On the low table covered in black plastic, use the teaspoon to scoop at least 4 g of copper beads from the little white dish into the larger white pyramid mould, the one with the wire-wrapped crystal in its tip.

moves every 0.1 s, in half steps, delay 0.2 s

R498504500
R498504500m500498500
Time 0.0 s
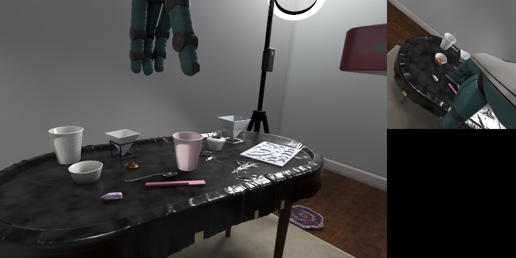C514 R496500316500600500442500581096t515488623i521606624m504606625r487607622e553366318

R496502500i498500500m500481499r500489501
Ri496500500m500456485r500458494
Ri495500500m502445462r502437467
Rm502459456r503450448
Ri498500500m502483469
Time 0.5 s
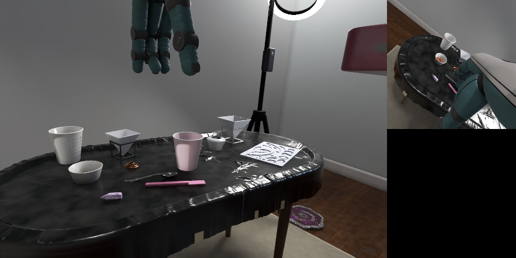C514 R496500315500600500442500581092t515488623i519606624m504584623r487590622e554366317

Rr501496479
Rm500499494r500499493
Rt500501500i500499500m500500496r500500495
R498506506t500512501i500489501m500500497
R495510514500502498500t500514501i500488501r500501498
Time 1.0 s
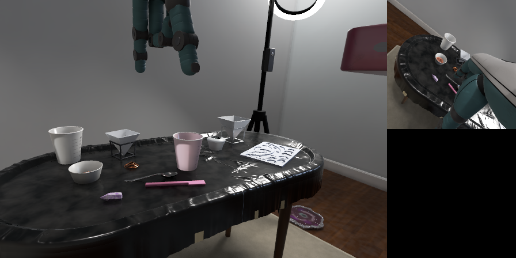C514 R496499316500600500442500581072t515488623i515605624m506544577r490539569e554366318

R492518525500504498500t500513499i500485495
R489526539500504498500t500511493i500486488
R486534555500506498500t500513485i500487483
R483542569502510498500t501511485i501490488
R482548579502510498500t501511489i501490494
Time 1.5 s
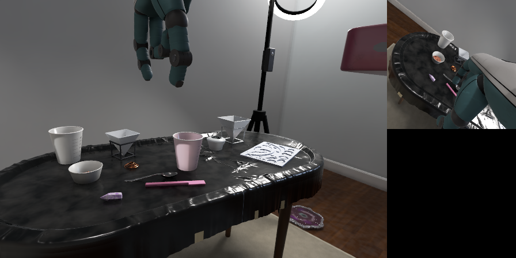C514 R495503321501600500444500583044t515505622i516585620m506544575r490540566e551367319

R482554587502512498500t501514495i501490499
R479554589502512498500t501508498i500499499
R479554589500512496500t501508498i501495498m500500498r500500499
R478554587500510496500t500499500i500495500m500500499r500500501
R479554589502512498500t500503500i500496501r500500501
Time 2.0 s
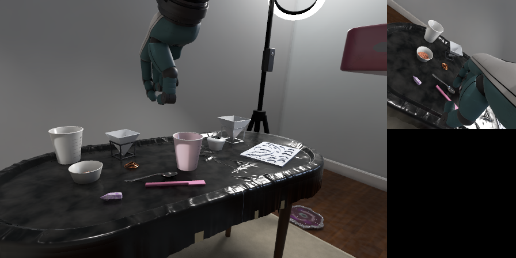C514 R491515342503600502452500588017t517525607i517570608m506544575r490540566e541377327

R480554587502512498500t500500501i500497501m500500501
R479554589502512498500t500502500
R480552587502510498500t500502499i501495499r500500499
R482550585502510498500t501511495i502488494m500500497r500500497
R483544571502510498500t501503499i501496499m500500499r500500499
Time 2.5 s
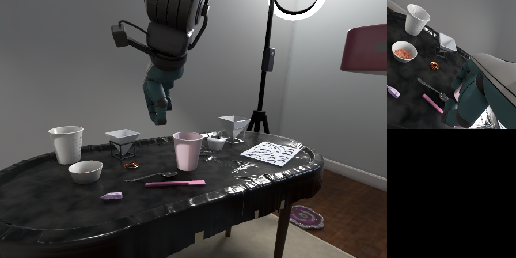C514 R486529365506600502462500592012t517528607i517565608m506544574r490540567e531390338

R485538561502508498500t500498502i499504502m500500501r500500501
R489526541500504498500t500495503
R494520532500504498500
R493512516
hold
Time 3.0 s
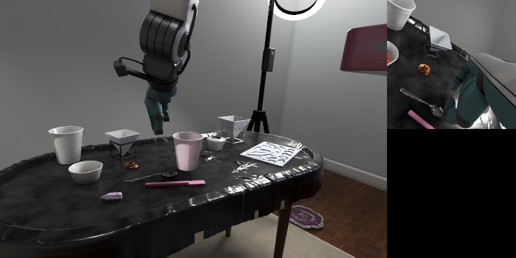C514 R482539384508600502469500595009t518530606i518564608m506544574r490540566e526401348

hold
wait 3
R496506500
R494506500
hold
hold
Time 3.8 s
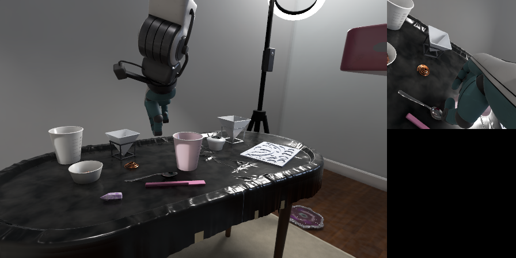C514 R482540385508600503470500595010t518530607i517565608m506544574r490540566e526402349

R498504502
R490514499
R482528499
R468550496
R454570495
R448582494
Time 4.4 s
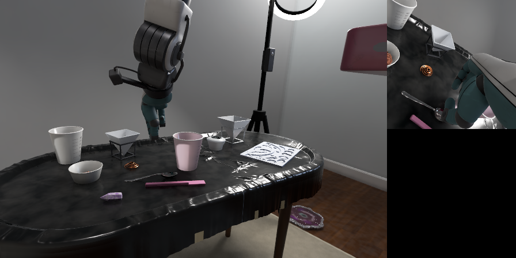C514 R479544385508600503470500595010t518529607i517565608m506544574r490540566e524405349

R452584494
R462580495e479580492
R474566498
R486548499
R494532500
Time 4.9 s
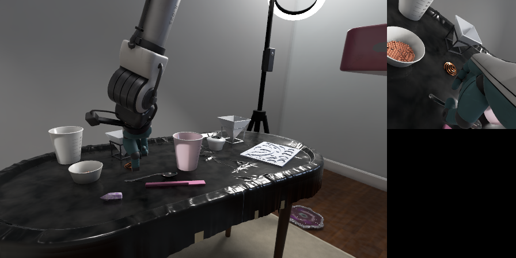C514 R468564384509600502470500595010t518529607i517565608m506544574r490540566e517427350

R496516500
hold
hold
hold
R500508500
R500512500
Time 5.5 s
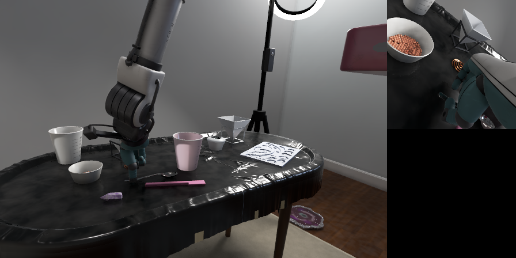C514 R467569383508600503470500595010t518529607i517565608m506544574r490540566e516434350

R498514500
R496510500
R498508500
R498508500
R498508502
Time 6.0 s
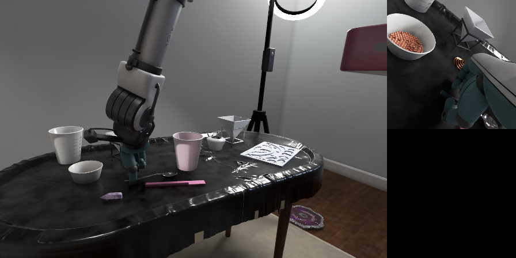C514 R467571383508600503470500595010t518529607i517565608m506544574r490540566e516435350

R498508502
R498508500
R498510500
R498504500
hold
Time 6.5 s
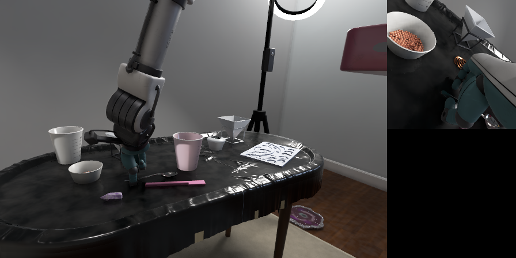C514 R467572384508600503470500595009t518530607i518564607m506544574r490540566e516436350

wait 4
R498504500t500502500i500498501
Rt500505500i501495500
hold
Ri501495500
Rt500502500i500495500
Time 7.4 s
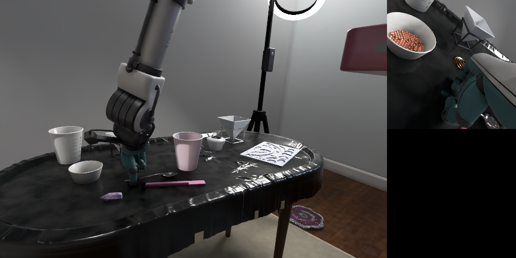C514 R467572384508600503470500595007t518531607i518563608m506543574r490540566e516436350

Ri500495500
Rt500502500i500495500
Rt500503500i501495500
Rt500503500i500498500
Rt500501498i500498499r500500499
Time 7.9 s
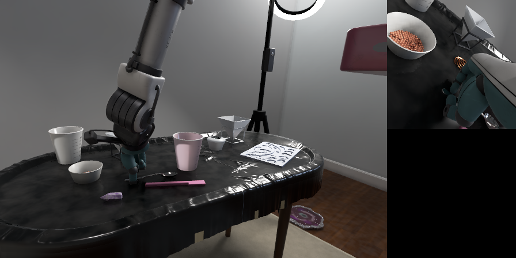C514 R467572384508600503470500595000t518536607i519555608m506543574r490540566e516436350

Rt500503496i500496497m500500497r500500497
R498506500500502500500i501497498
R498506500t500505498i501495498m500500497r500500497
R498506500500500500500m500500497r500500497
Rt500506498i501494498m500500497r500500497
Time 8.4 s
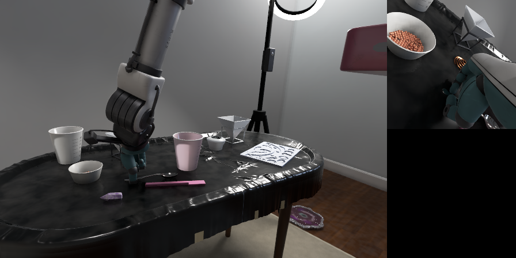C514 R467572384508600503470500595000t518535606i519554608m506544572r490540564e516436350

hold
Ri501495497m500500497r500501497
hold
Rm500500497r500501497
hold
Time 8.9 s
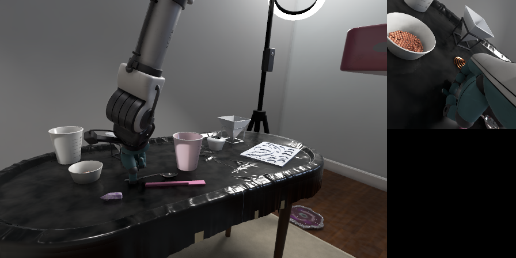C514 R467572384508600503470500596000t518535607i519554608m506544567r490541559e516436350

Rm500500497r500501498
hold
R498504500
Rm500501499r500501499
R498500500
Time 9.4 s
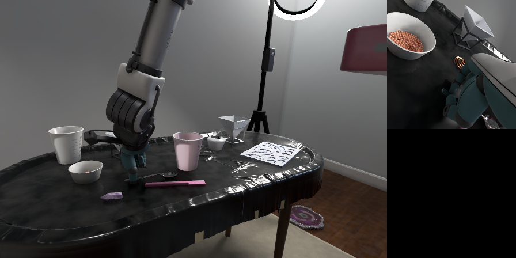C514 R467572384508600503470500596000t518535607i519554608m506544564r490542556e516436350

R498494500
R498486500
R498480500
R494480498498498502500t500505497i500496498m500500501r500500501
R490484495496496504500
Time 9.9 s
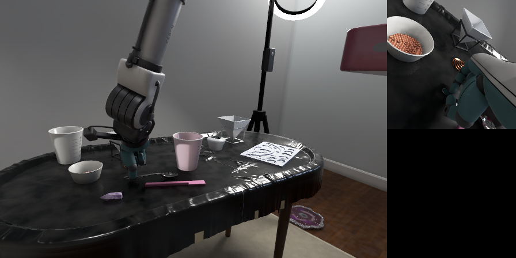C514 R467570383508600503470500595000t518535607i519554608m506545563r490543555e516434350

R483476491491492507500t500505498m500500503r500499502
R475466484487486511500
R465454479483482517500
R462448477481480519500
R462444477478478520500r500500501
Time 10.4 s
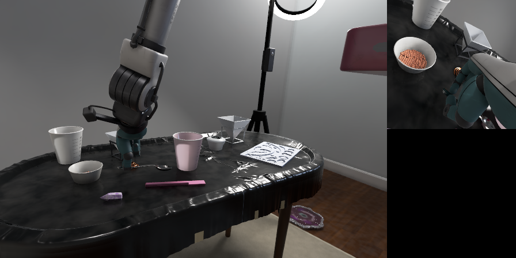C514 R464562381502600497464503593000t518535607i519554608m506544565r490542557e517426350

R464446477476478520500
R465452479476478520500
R467458482476478520500
R467466484478478522500
R467470486478478522500
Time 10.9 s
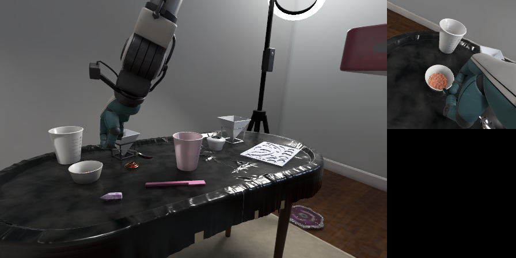C514 R453546373485596475443513581000t518535607i519554608m506545565r490542558e524413360

R467476488476476522500
R469480490476476522500
R470480494476478524500
R470480496476478524500
R470482496476478522500
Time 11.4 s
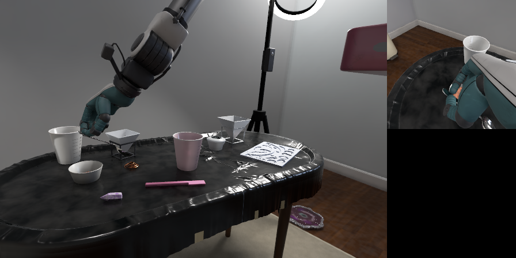C514 R445538368475584452425514564000t518535607i519554608m506545565r490542558e537419389

R472484500476478522500
R474486502476478522500
R474488504476478522500
R474494504476478524500
R473502506476478522500
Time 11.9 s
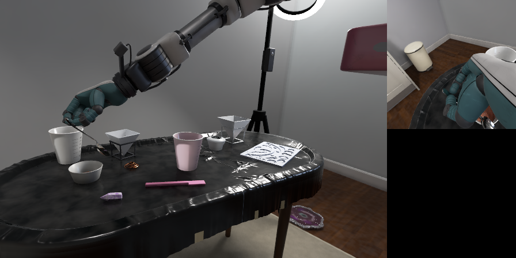C514 R438532366472567431411509544000t518535607i519554608m506545565r490542558e552441411

R475510508478480520500
R479516506481484519500
R483518507485488515500
R488516505489492509500
hold
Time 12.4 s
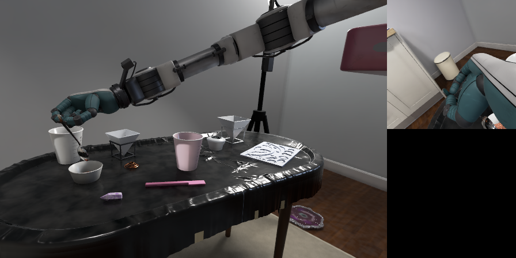C514 R433532367476548416404498526000t518535607i519554608m506545565r490542558e558471413

R496506500498498502500
hold
hold
R501518508490498505500
R505532516481496511500
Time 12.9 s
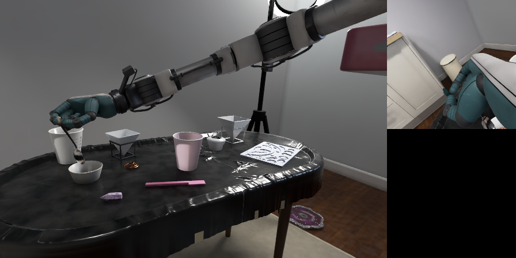C514 R432533368477544413403496523000t518535607i519554608m506545565r490542558e558478410

R503540512485496509500
R500536504
R498530502498500500500
R498522502
R498514504
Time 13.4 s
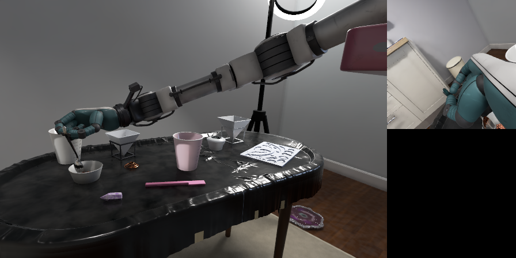C514 R433539369477535409403492521000t518535607i519554608m506545565r490542558e558489406

R499510508
R501510510502500498500
R501510508508500497500
R496518498533500490500
R491528483559500484500
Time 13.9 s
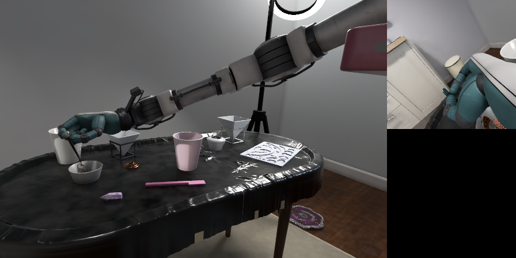C514 R433542371477535409403493522000t518535607i519554608m506545565r490542558e558491405

R489540465574500479500
R487550453576500478500
R487554455574500479500
R489554465568500481500
R490538475555500484500
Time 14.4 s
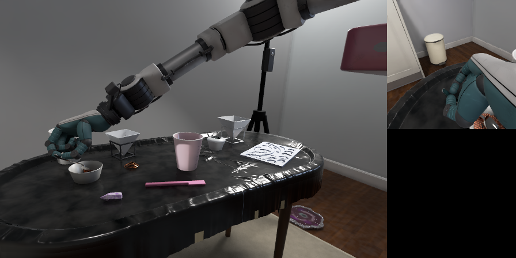C514 R432553364487581443402497518000t518535607i519554608m506545565r490542558e546465404

R491516487543500487500
R494510494535500489500
R495514490535500489500
R497518492535500489500
R497518492535500489500
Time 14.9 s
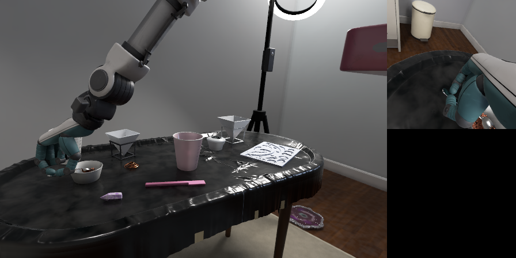C514 R431560362498598482402501518000t518535607i519554608m506545565r490542558e523440373

R496504494525500494500
R497486492510500497500
R498474498498500498500
R496472496494500500500
R498482498494500502500
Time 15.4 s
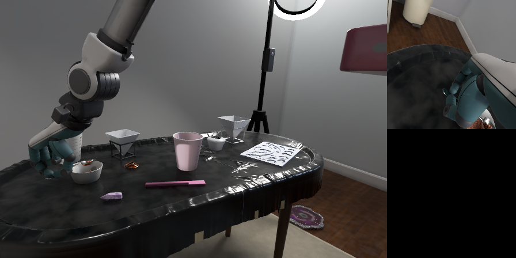C514 R430559361503600502402503519000t518535607i519554608m506545565r490542558e515435346

R498494498
R498502500
hold
hold
hold
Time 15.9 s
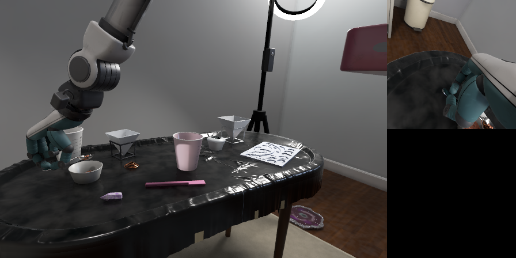C514 R430555360502600498402503519000t518535607i519554608m506545565r490542558e516431349

hold
R500506500
hold
hold
R498504502
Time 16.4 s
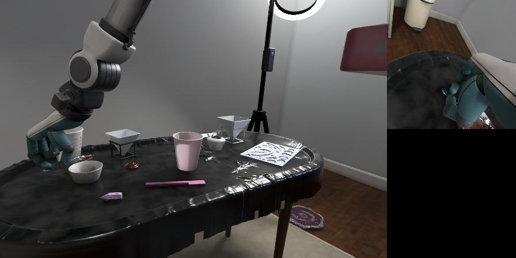C514 R430555360502600498402503519000t518535607i519554608m506545565r490542558e516431349

hold
hold
hold
hold
hold
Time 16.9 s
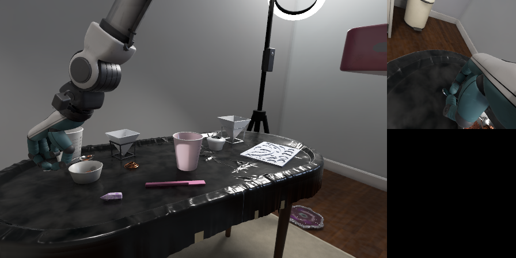C514 R430555360502600498402503519000t518535607i519554608m506545565r490542558e516431350

hold
R498502498492500501500
R498498496484500503500
R498492498474500504500
R498488496467498506500
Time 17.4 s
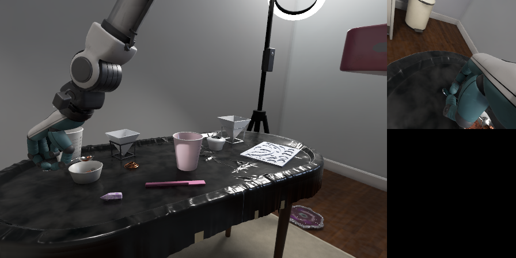C514 R430555360502600496402503519000t518535607i519554608m506545565r490542558e517431352

R498486502463498509500
R498486502461498509500
R497482508461500509500
R499480512461500509500
R503480518461500511500
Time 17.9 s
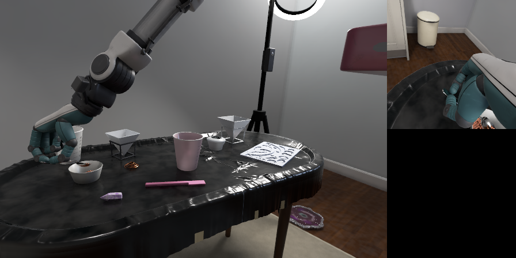C514 R430551358496595469401502517000t518535607i519554608m506545565r490542558e527437380

R503482520461500511500
R502482522461500511500
R503480520463500511500
R505476520463500509500
R505470518461500509500
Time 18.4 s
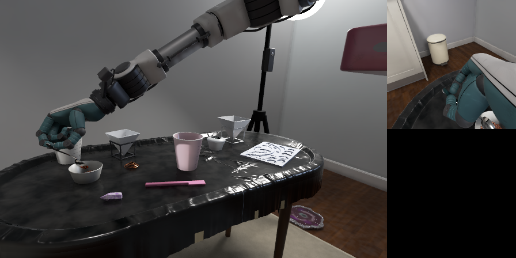C514 R431544362487576436401498517000t518535607i519554608m506545565r490542558e543457403

R503468518461500511500
R503472518463500511500
R503480514471500508500
R501488512478500504500
R500496506488500503500
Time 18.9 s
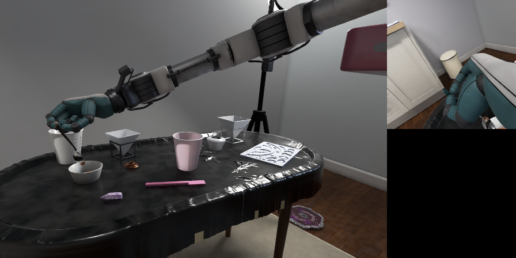C514 R432534366481550415402494518000t518535607i519554608m506545565r490542558e555475409

hold
hold
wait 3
R496504500
hold
hold
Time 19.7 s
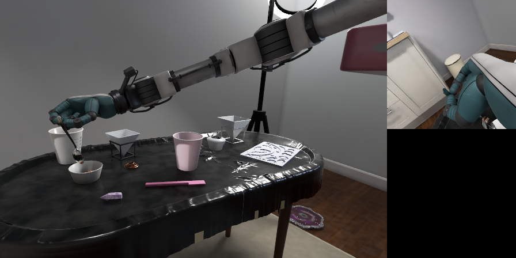C514 R432532367480543412402493519000t518535607i519554608m506545565r490542558e557480409

hold
R499520510490502503500
R503538520479504506500
R503546516484504505500
R500540506
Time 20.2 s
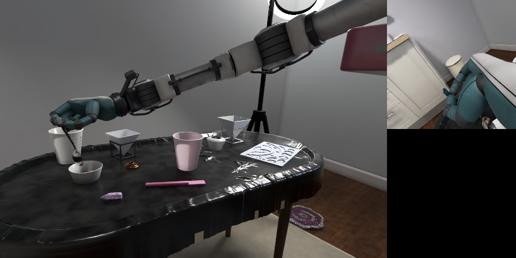C514 R432533367479541411402493519000t518535607i519554608m506545565r490542558e557482409

R498530500
R498522502
R498516504
R499510508
R501508510502500500500
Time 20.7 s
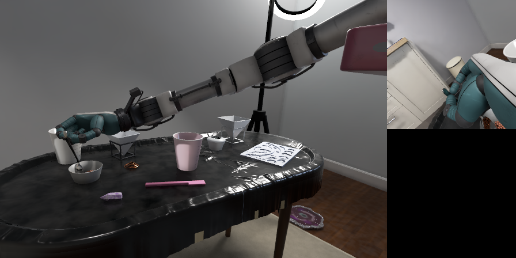C514 R433542370477534409403492522000t518535607i519554608m506545565r490542558e558492404

R499510508508500497500
R496518498533500490500
R493528483559500482500
R488540467572500479500
R485550453574500477500
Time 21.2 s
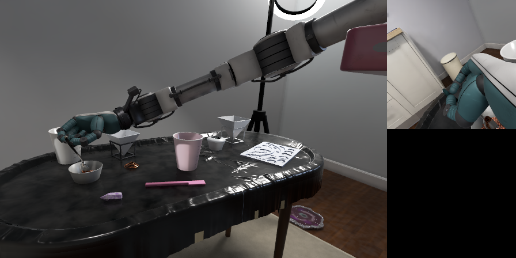C514 R433545370479549416402493520000t518535607i519554608m506545565r490542558e557488406

R487554455574500479500
R489554461572498479500
R490538475559500484500
R491516487543500489500
R494510496533500488500
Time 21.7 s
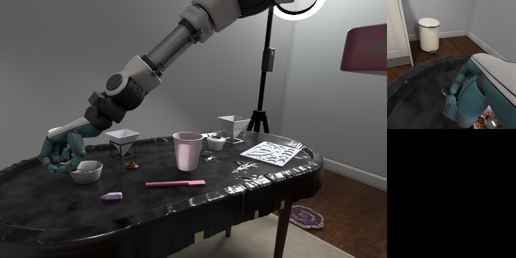C514 R431558362492590458402499517000t518535607i519554608m506545565r490542558e534452392

R495516490535500489500
R497518492535500489500
R497518492533500488500
R494500494523500494500
R496482494
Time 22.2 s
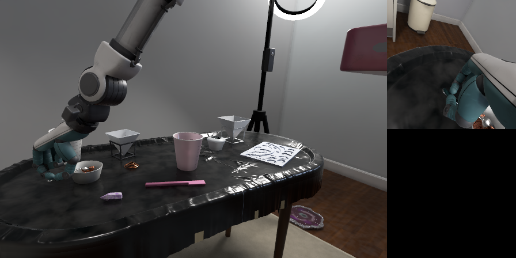C514 R431562361502600494402503518000t518535607i519554608m506545565r490542558e518438360

R500472498498500500500
R498472496494500500500
R498482498494500500500
R498496496
hold
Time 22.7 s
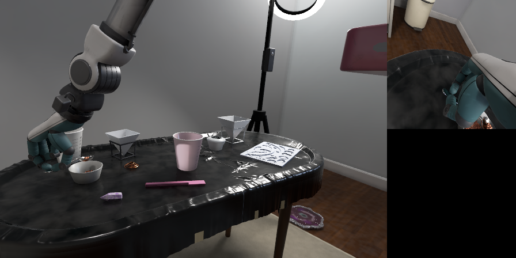C514 R430556360502600498402503518000t518535607i519554608m506545565r490542558e516432350

hold
R498504500
hold
hold
hold
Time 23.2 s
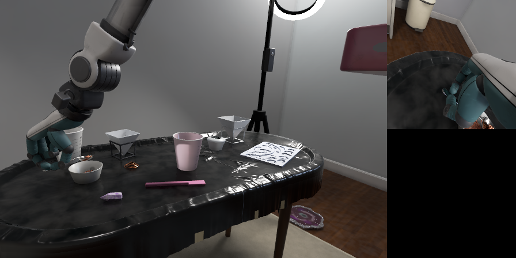C514 R430555360503600497402503518000t518535607i519554608m506545565r490542558e517431351

hold
hold
R502498506500502500500
R507492515500504500500
R516482527500508500500
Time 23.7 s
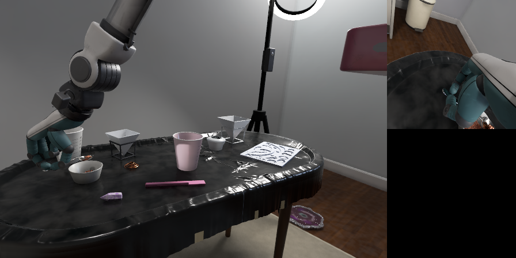C514 R430555360503600497402503518000t518535607i519554608m506545565r490542558e517431351

R523472536500512498500
R529460546500516498500
R534456555500520498500
R538454561502520498500
R540456561502520498500
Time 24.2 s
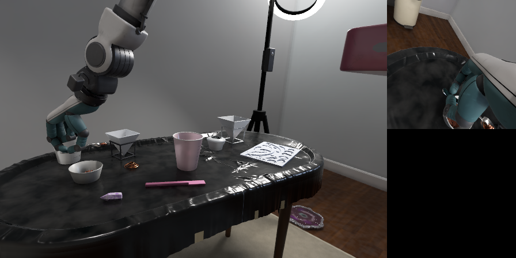C514 R435548368502600497404503527000t518535607i519554608m506545565r490542558e519423352

R541464563500520498500
R543474567500522498500
R547486576502524498500
R549498576502524498500
R550502582500524498500
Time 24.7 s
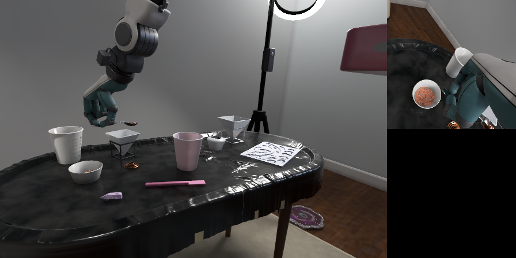C514 R448537387502600497412504547000t518535607i519554608m506545565r490542558e524409355

R552506582500524498500
R554506582502526498500
R554506582502526498500
R556506586500526498500
R556508586500524498500
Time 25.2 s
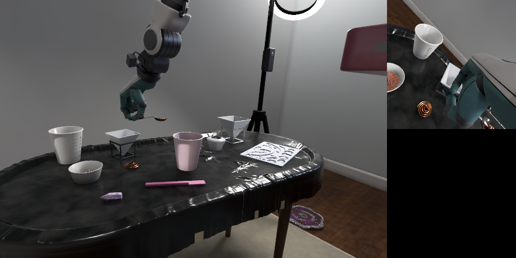C514 R461536406503600497423504564000t518535607i519554608m506545565r490542558e527407360

R556508582502524498500
R558506587502526498500
R560506589502526498500
R560506587502524498500
R563506591502526498500
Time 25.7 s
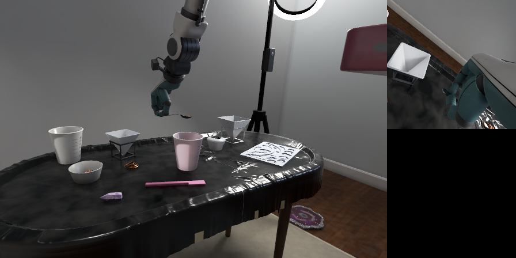C514 R479537431503600497443504582000t518535607i519554608m506545565r490542558e529408369

R561506591500526498500
R562506589500524498500
R564506589502524498500
R568506589502526498500
R567504591502526500500
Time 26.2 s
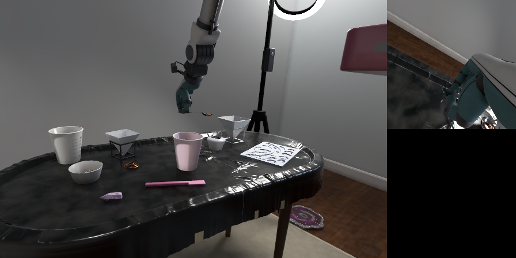C514 R494538453503600497461504592000t518535607i519554608m506545565r490542558e533411378

R568506589502524500500
R564504583502522502500
R555502568500518506500
R544500553499514512500
R534498535500510522500
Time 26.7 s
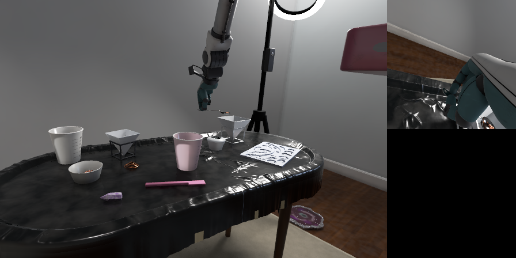C514 R515539478501600497484503599000t518535607i519554608m506545565r490542558e537417389

R525496516500506530500
R516490505499502534500
R514486503499500536500e659470598
R512484501499498538500
R512482501499498538500
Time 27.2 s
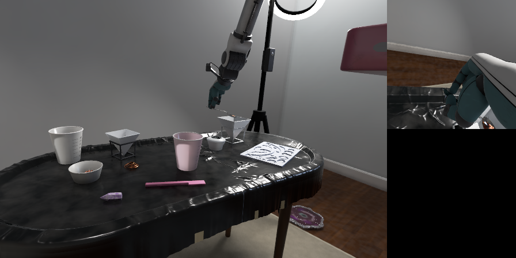C514 R522537484477597497490501600000t518535607i519554608m506545565r490542558e560410409

R514482499499500538500
R516484499499500538500
R514488499499498534500
R512492499500498528500
R510496499499500520500
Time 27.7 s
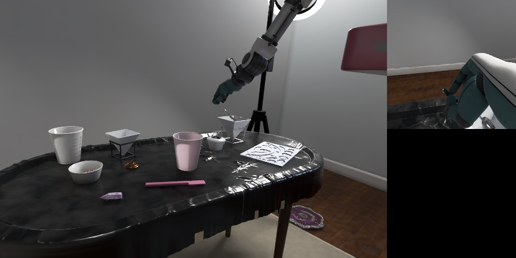C514 R525531485447585497491497600000t518535607i519554608m506545565r490542558e600412427

R506498500499500514500
hold
hold
hold
hold
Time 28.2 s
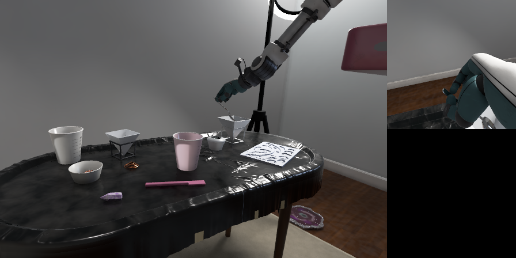C514 R527529485436577497491496600000t518535607i519554608m506545565r490542558e617420431

R498504500
R498502500500500502500
R496492500
R492482497500500504500
R482468495499498508500
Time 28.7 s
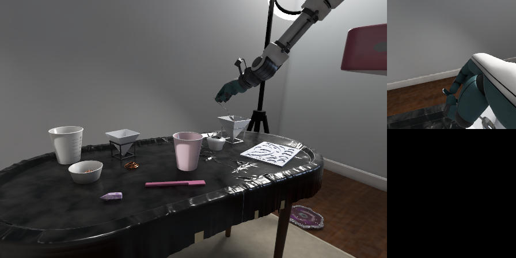C514 R527529485435576497491496600000t518535607i519554608m506545565r490542558e618420431

R477460488499496512500
R464458473499492514500
R453464454497486512500
R442476438495480510500
R434486423495476508500
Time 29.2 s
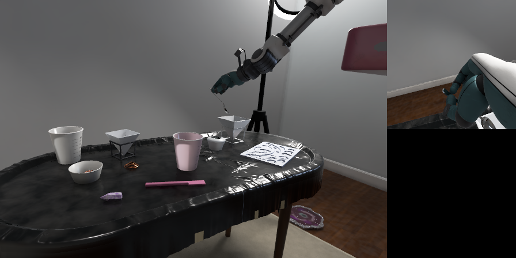C514 R521519480429570494487496599000t518535607i519554608m506545565r490542558e622418431

R428496416496474506500
R426498414496474506500
R428500414495474508500
R428502410495472508500
R430500415496472506500
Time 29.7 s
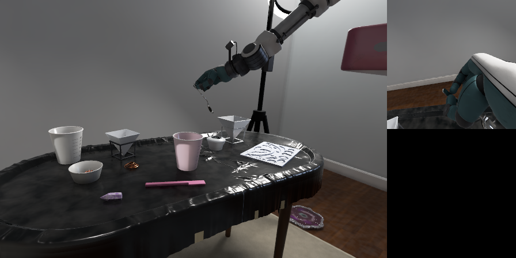C514 R505515461428565477468498595000t518535607i519554608m506545565r490542558e620421432

R430500415494472506500
R428500414494474506500
R430502417496474506500
R432502417496472506500
R432502417496472506500
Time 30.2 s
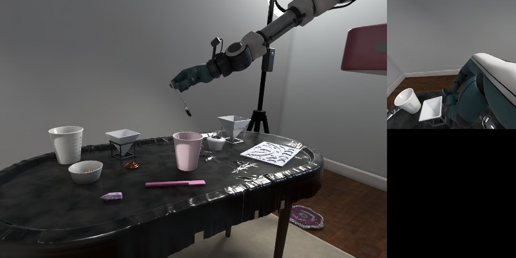C514 R484514434433559455443499582000t518535607i519554608m506545565r490542558e613430434

R432500417496474506500
R432502419496474506500
R430502417493472508500
R432502419493474508500
R434504421496474506500
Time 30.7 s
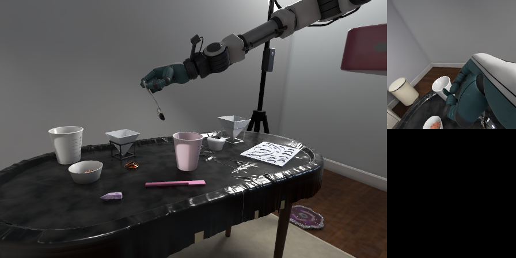C514 R467513411444553437424499566000t518535607i519554608m506545565r490542558e602444434

R436508421496474506500
R439518427496476506500
R439530429496476506500
R443542434496478506500
R445550436496478506500
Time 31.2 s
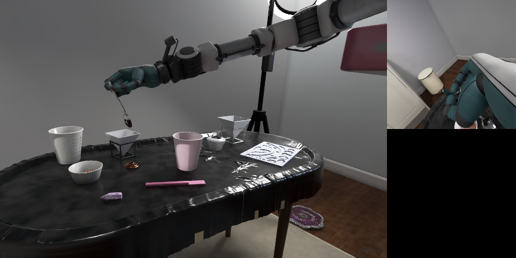C514 R452514391457548424412497548000t518535607i519554608m506545565r490542558e588464429

R446552440496480504500
R448554442496480504500
R456548449498484504500
R463542457498486504500e451528456
R470530470498490504500e460510469
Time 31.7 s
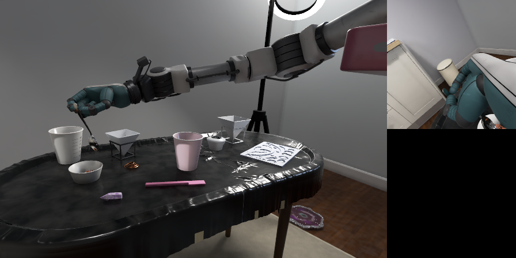C514 R437527373473543414404494527000t518535607i519554608m506545565r490542558e571487416

R481518483500494502500
R490510493500498500500
hold
hold
hold
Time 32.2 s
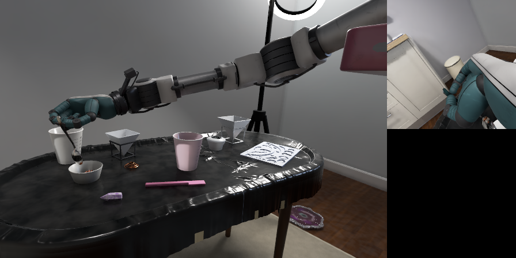C514 R432532367478542412402493521000t518535607i519554608m506545565r490542558e562491407

R498504500
hold
hold
hold
hold
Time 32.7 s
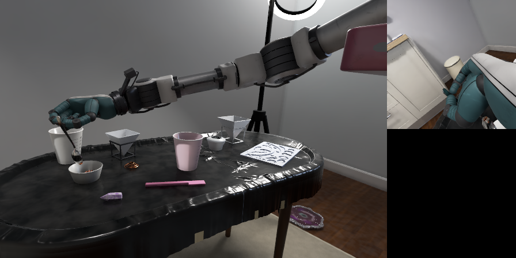C514 R432532367478542412403493521000t518535607i519554608m506545565r490542558e562492407

R499522512490500501500e503520490
R503538520482500505500e502538478
R501542514486500505500e499532480
R500536506e495512488
R498530500e494502494
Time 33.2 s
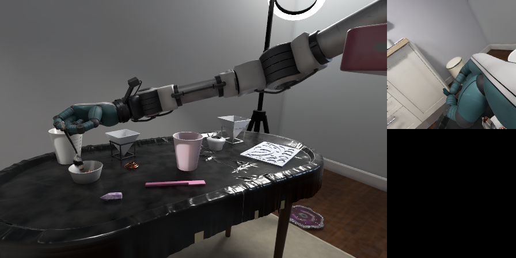C514 R433536369477535409403492522000t518535607i519554608m506545565r490542558e561495405

R498524502e498500498
R500516506e500498502
R499512508e502494504
R499510510502500498500
R499510508508500497500
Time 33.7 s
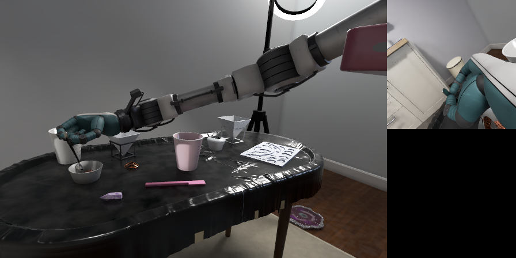C514 R433542370477533409403492522000t518535607i519554608m506545565r490542558e559497402

R496518498533500490500e496440532
R493528483559500482500
R490540467572500477500
R487550453576500478500
R487554455572498479500
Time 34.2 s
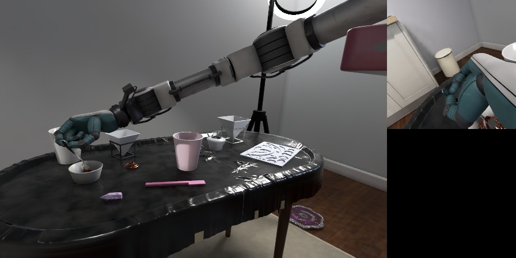C514 R432547369481560423402495520000t518535607i519554608m506545565r490542558e557485407

R489552465568498481500
R490538475557500484500
R491516487543500489500
R494510494535500491500
R497516490535500489500
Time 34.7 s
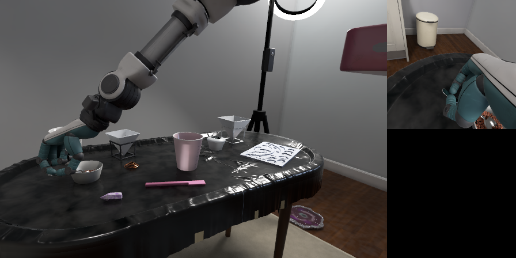C514 R431560362494595469402500518000t518536607i519554608m506545565r490542558e530448386

R497520492535500489500
R495518492535500489500
R496502496525500492500
R496480494510500497500
R498472498500500500500
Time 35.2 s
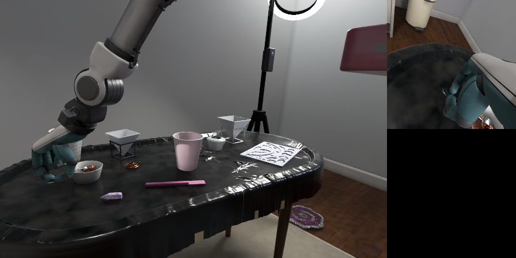C514 R430563361503600498402503518000t518535607i519554608m506545565r490542558e516438354

R498472496494500502500
R498480498
R498494498496500500500
hold
hold
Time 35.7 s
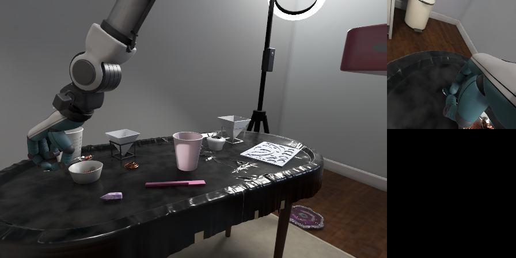C514 R430555360502600497402502518000t518535607i519554608m506545565r490542558e516431351

hold
hold
hold
R500504504
hold
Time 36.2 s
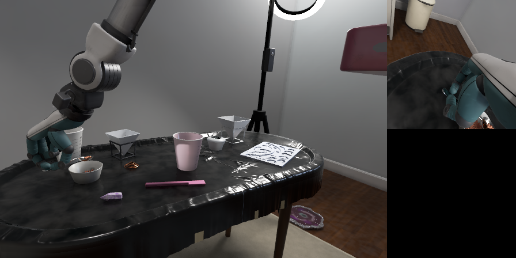C514 R430555360502600496402503518000t518535607i519554608m506545565r490542558e517431351

hold
hold
hold
hold
hold
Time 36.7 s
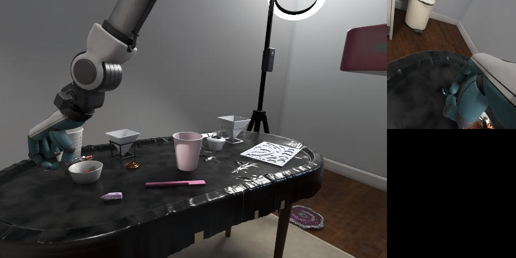C514 R430555361502600496402503518000t518535607i519554608m506545565r490542558e517431352

hold
hold
hold
hold
hold
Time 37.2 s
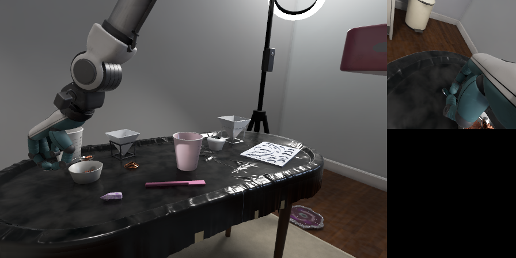C514 R430555361502600496402503518000t518535607i519554608m506545565r490542558e517431352

hold
hold
hold
hold
hold
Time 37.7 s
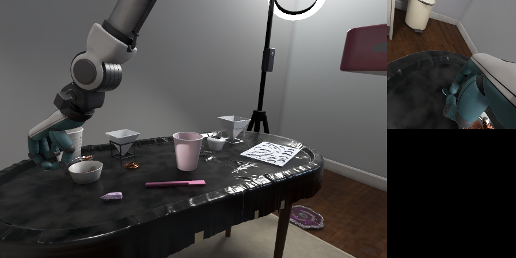C514 R430555361502600496402503518000t518535607i519554608m506545565r490542558e517431352

hold
hold
hold
hold
hold
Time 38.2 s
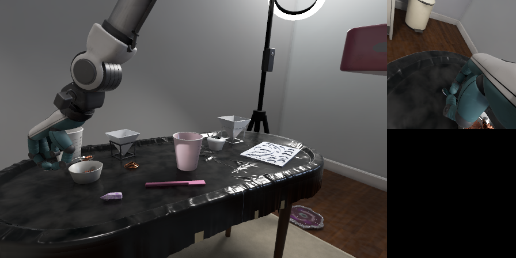C514 R430555361502600496402503518000t518535607i519554608m506545565r490542558e517431352

hold
hold
hold
hold
hold
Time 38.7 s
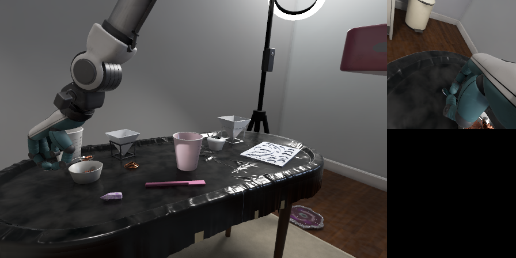C514 R430555361502600496402503518000t518535607i519554608m506545565r490542558e517431352

hold
hold
hold
hold
hold
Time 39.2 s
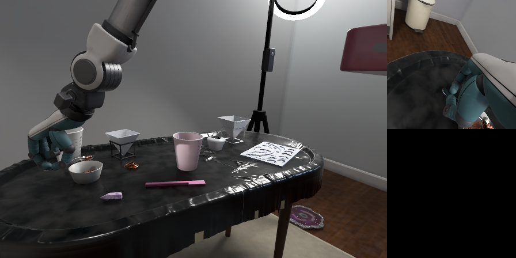C514 R430555361502600496402503518000t518535607i519554608m506545565r490542558e517431352

hold
hold
hold
hold
hold
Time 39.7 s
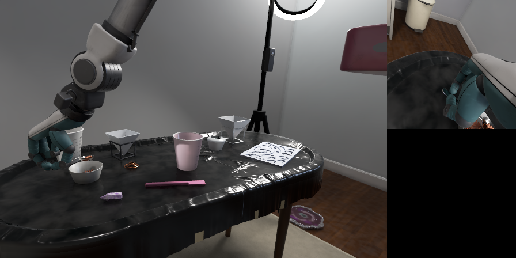C514 R430555361502600496402503518000t518535607i519554608m506545565r490542558e517431352

hold
hold
R502498506500502500500
R507492515500504498500
R516480525500508498500
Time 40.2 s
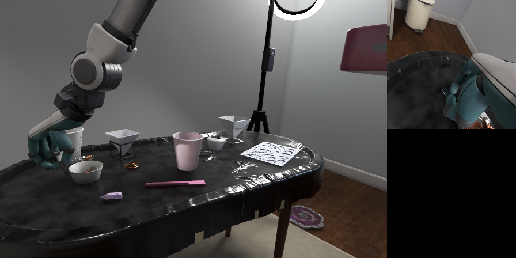C514 R430555361502600496402503518000t518535607i519554608m506545565r490542558e517431352

R523472536500512500500
R529460546500516500500
R536456557502520498500
R538454559502520498500
R538456561500520498500
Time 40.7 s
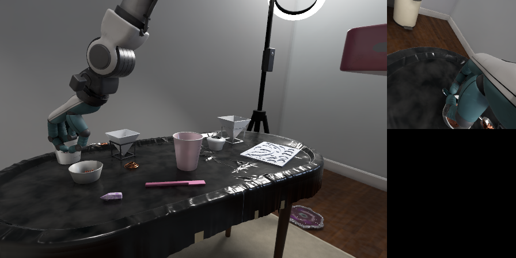C514 R436548368502600496404503527000t518535607i519554608m506545565r490542558e519422353

R541464567500522498500
R543474569500522498500
R547486574502522498500
R548496578502524498500
R550502578500524498500
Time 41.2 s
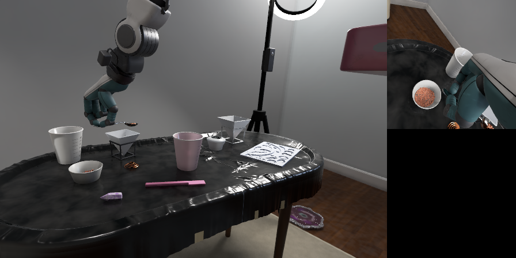C514 R448537387502600496412503547000t518535607i519554608m506545565r490542558e524410355

R552506582500524498500
R554508584502526498500
R554508582502526498500
R554506582500526498500
R556506584500524498500
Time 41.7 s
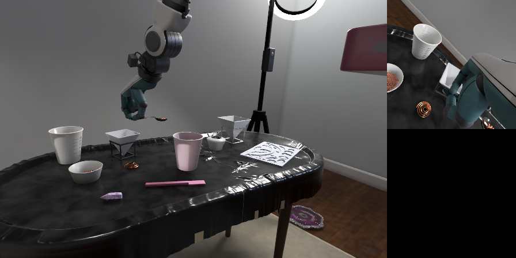C514 R463537409502600497425503566000t518535607i519554608m506545565r490542558e527407361

R558506587502524498500
R558506587502524498500
R560506589502526498500
R560506589502526498500
R560506587500526498500
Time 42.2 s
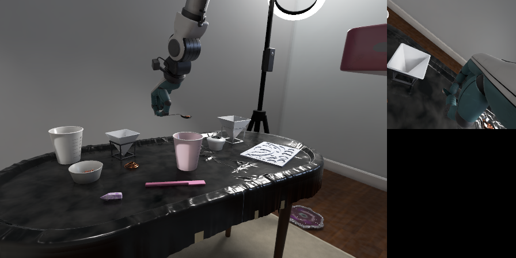C514 R479537432502600497442504582000t518535607i519554608m506545565r490542558e530408369

R564506589500526498500
R565506591502524498500
R563506591502524498500
R565506591502526498500
R566504589502526498500
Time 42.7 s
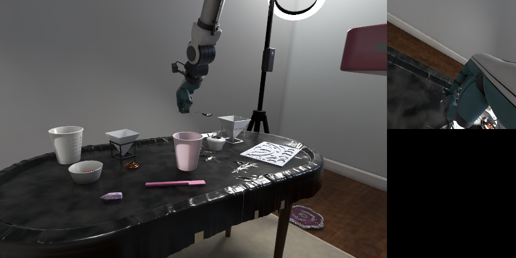C514 R495538453502600497461504592000t518535607i519554608m506545565r490542558e533411379

R566506585500524498500
R564504583500522502500
R557502572501520508500
R546500554501514514500
R534498533500508522500
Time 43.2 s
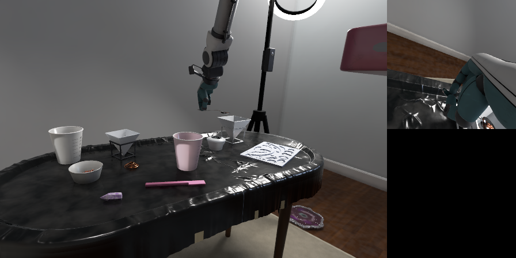C514 R515539479501600497485503599000t518535607i519554608m506545565r490542558e538417390

R525496516500504528500
R516490505500502532500
R514488503499500536500
R514484501499500538500
R514482501499500538500
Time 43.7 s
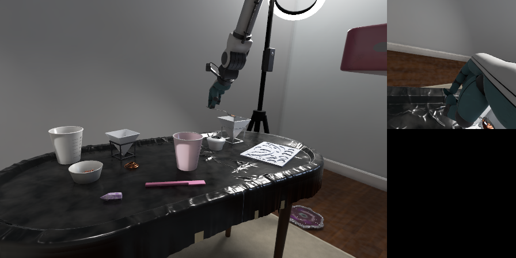C514 R522536485477597498490500600000t518535607i519554608m506545565r490542558e559410408

R514484499499500538500
R514486499499498538500
R514488499499498534500
R514490501500500528500
R510496499498500522500
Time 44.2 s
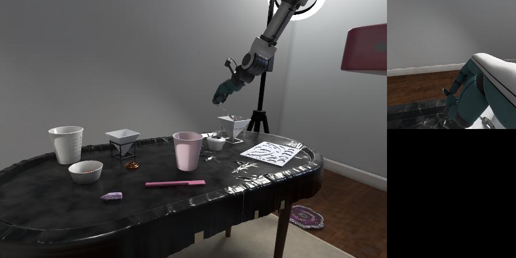C514 R525531485446584498491497600000t518535607i519554608m506545565r490542558e595411425

R506500498499498514500
hold
hold
R498504500
hold
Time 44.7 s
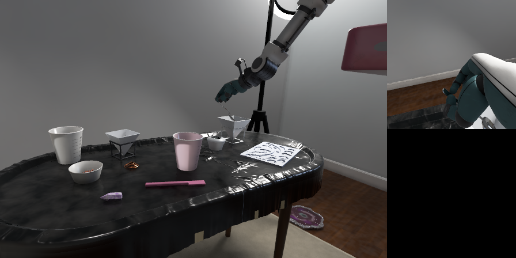C514 R527529485435576498491495599000t518535607i519554608m506545565r490542558e612417430

R498504500498500500500
hold
hold
hold
R490496501500500496500
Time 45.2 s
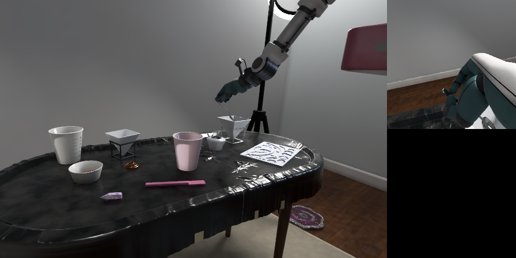C514 R527529485435576497491496600000t518535607i519554608m506545565r490542558e613417430

R478488498501500492500
R462482495501500484500
R451480488500500474500
R442488470500500468500
R441504452501500466500
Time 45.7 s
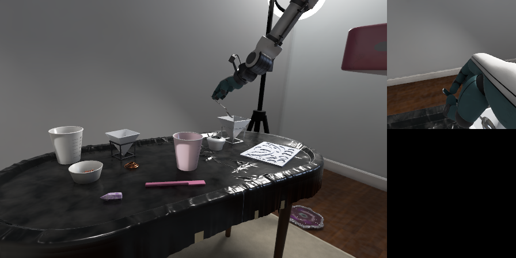C514 R524527484440580497490497599000t518535607i519554608m506545565r490542558e604412428

R441518435501502462500
R447528432501502462500
R445530426501500460500
R451534428501500462500e340522360
R450530422503498466500
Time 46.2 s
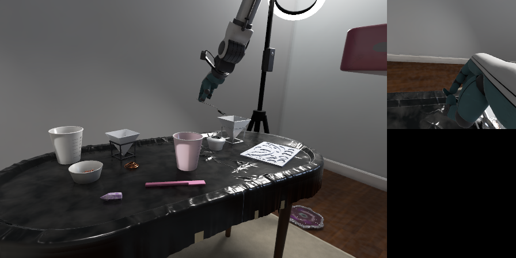C514 R509530469470595497490500600000t518535607i519554608m506545565r490542558e563401406

R452526416502496472500
R449520410504494478500
R449516404503494484500
R451514402503492488500
R451514402503490490500
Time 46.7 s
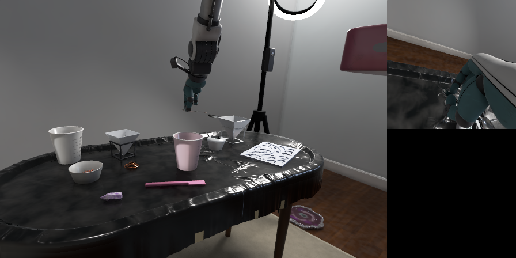C514 R497536447494600498487501599000t518535607i519554608m506545565r490542558e528410368

R451514400503490490500
R451514402503490492500
R451514402503490492500
R453514402503490490500
R451514400503490490500
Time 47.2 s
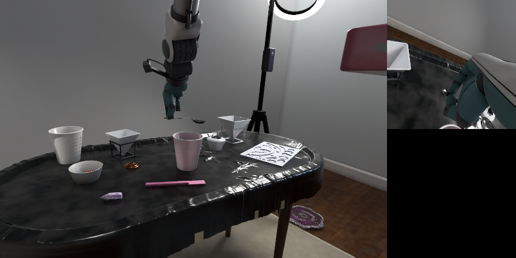C514 R486538423501600500479501598000t518535607i519554608m506545565r490542558e517418336

R453514404503490492500
R453514404503490492500
R455516404503492492500
R462530419501492492500
R472548440500494494500
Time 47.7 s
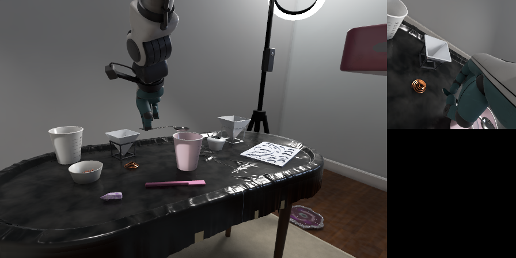C514 R474541397509600502470500595000t518535607i519554608m506545565r490542558e517431306

R481572464
R489588485
R496594498
R498590500500498500500e499572508
R498572500e502558504
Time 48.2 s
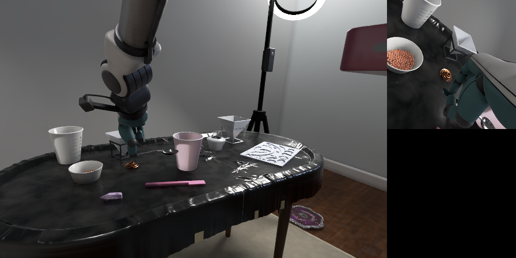C514 R467557383513599504466501594000t518535607i519554608m506545565r490542558e518447295

R500554500e502540506
R498532500e500520504
R498518500e500508502
R498510500e500500502
hold
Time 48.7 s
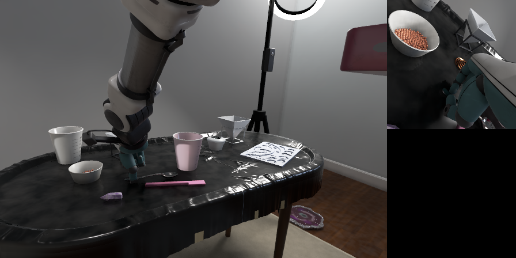C514 R467571383513599504466501594000t518535607i519554608m506545565r490542558e519462297

hold
hold
Rt500502499i500498499
Rt500501500i500499500
Rt500498500i500502500
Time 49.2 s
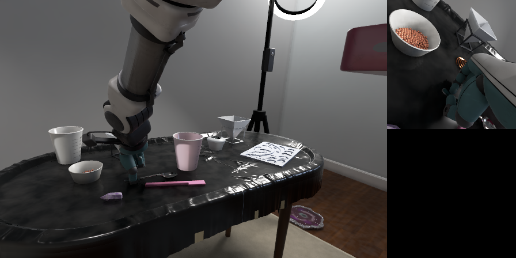C514 R467572383512599504466501594000t518535607i519554608m506545565r490542558e519462297

Rt500495501i499505500
Rt499489500i498513500m500500502r500499502
Rt499488500i498515500r500499504
Rt499490499i498512499m500498505r500499505
Rt500499499i499508499m500500505r500499505
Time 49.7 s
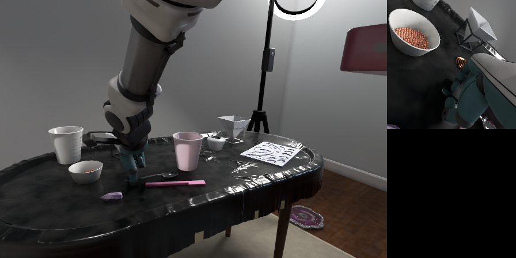C514 R467572383512599504466501594010t517528607i518562608m506545567r490542559e519462297

Rt500504500m500500505
Ri500498501m500500504
R498502502i500495501r500500501
R498500502i500495501
R498496500i500496500
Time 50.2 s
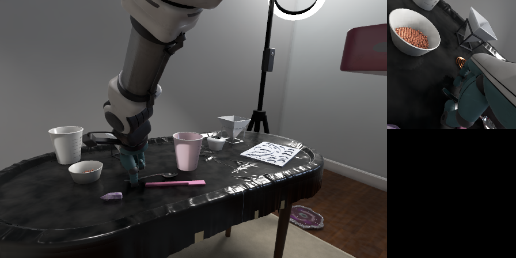C514 R467572383512599504466501594016t517526607i517571607m506543574r490540565e519462297

R498490500i500498500
R498478500
R498460500
R498440500
R496422500
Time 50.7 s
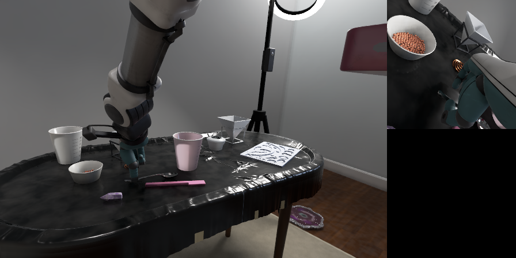C514 R467568383512599504466501594013t517527607i517566608m506543574r490540566e518459297

R498420500
R498426500
R498442500
R498462502
R498482502
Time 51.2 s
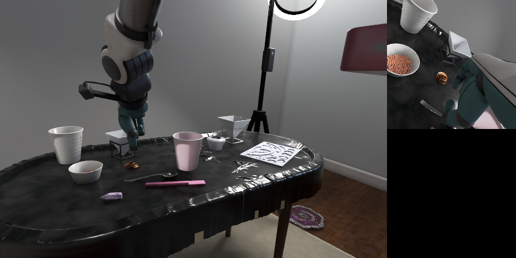C514 R467549383512599504466501594013t517527607i517566608m506543574r490540566e519442294

hold
hold
hold
hold
R498502500
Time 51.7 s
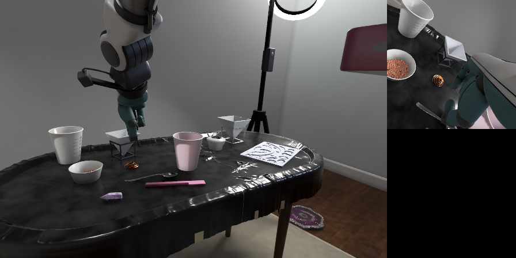C514 R467543383512599504466501594013t517527607i517566608m506543574r490540566e519438294

R496502498
hold
hold
hold
hold
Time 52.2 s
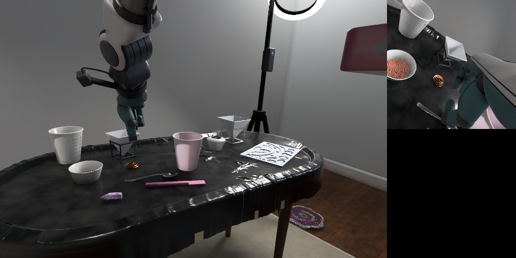C514 R467543383512599504466501594013t517527607i517566608m506543574r490540566e519438293

hold
hold
hold
hold
hold
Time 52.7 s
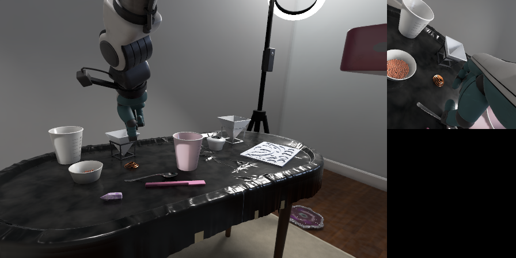C514 R467543383512599504466501594013t517527607i517566608m506543574r490540566e519438293

hold
hold
hold
hold
hold
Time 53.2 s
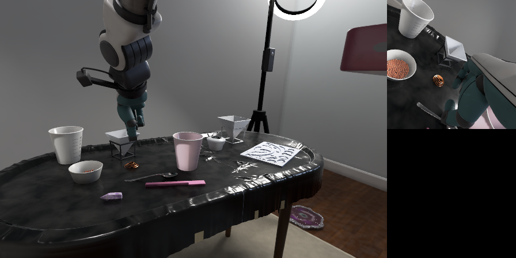C514 R467543383512599504466501594013t517527607i517566608m506543574r490540566e519438293

hold
hold
hold
hold
hold
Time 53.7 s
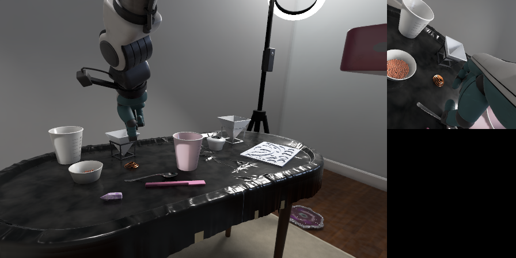C514 R467543383512599504466501594013t517527607i517566608m506543574r490540566e519438293

hold
hold
hold
hold
hold
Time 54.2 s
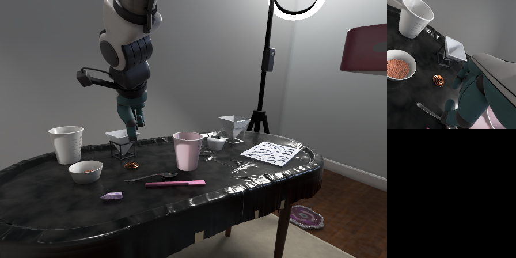C514 R467543383512599504466501594013t517527607i517566608m506543574r490540566e519438293

done
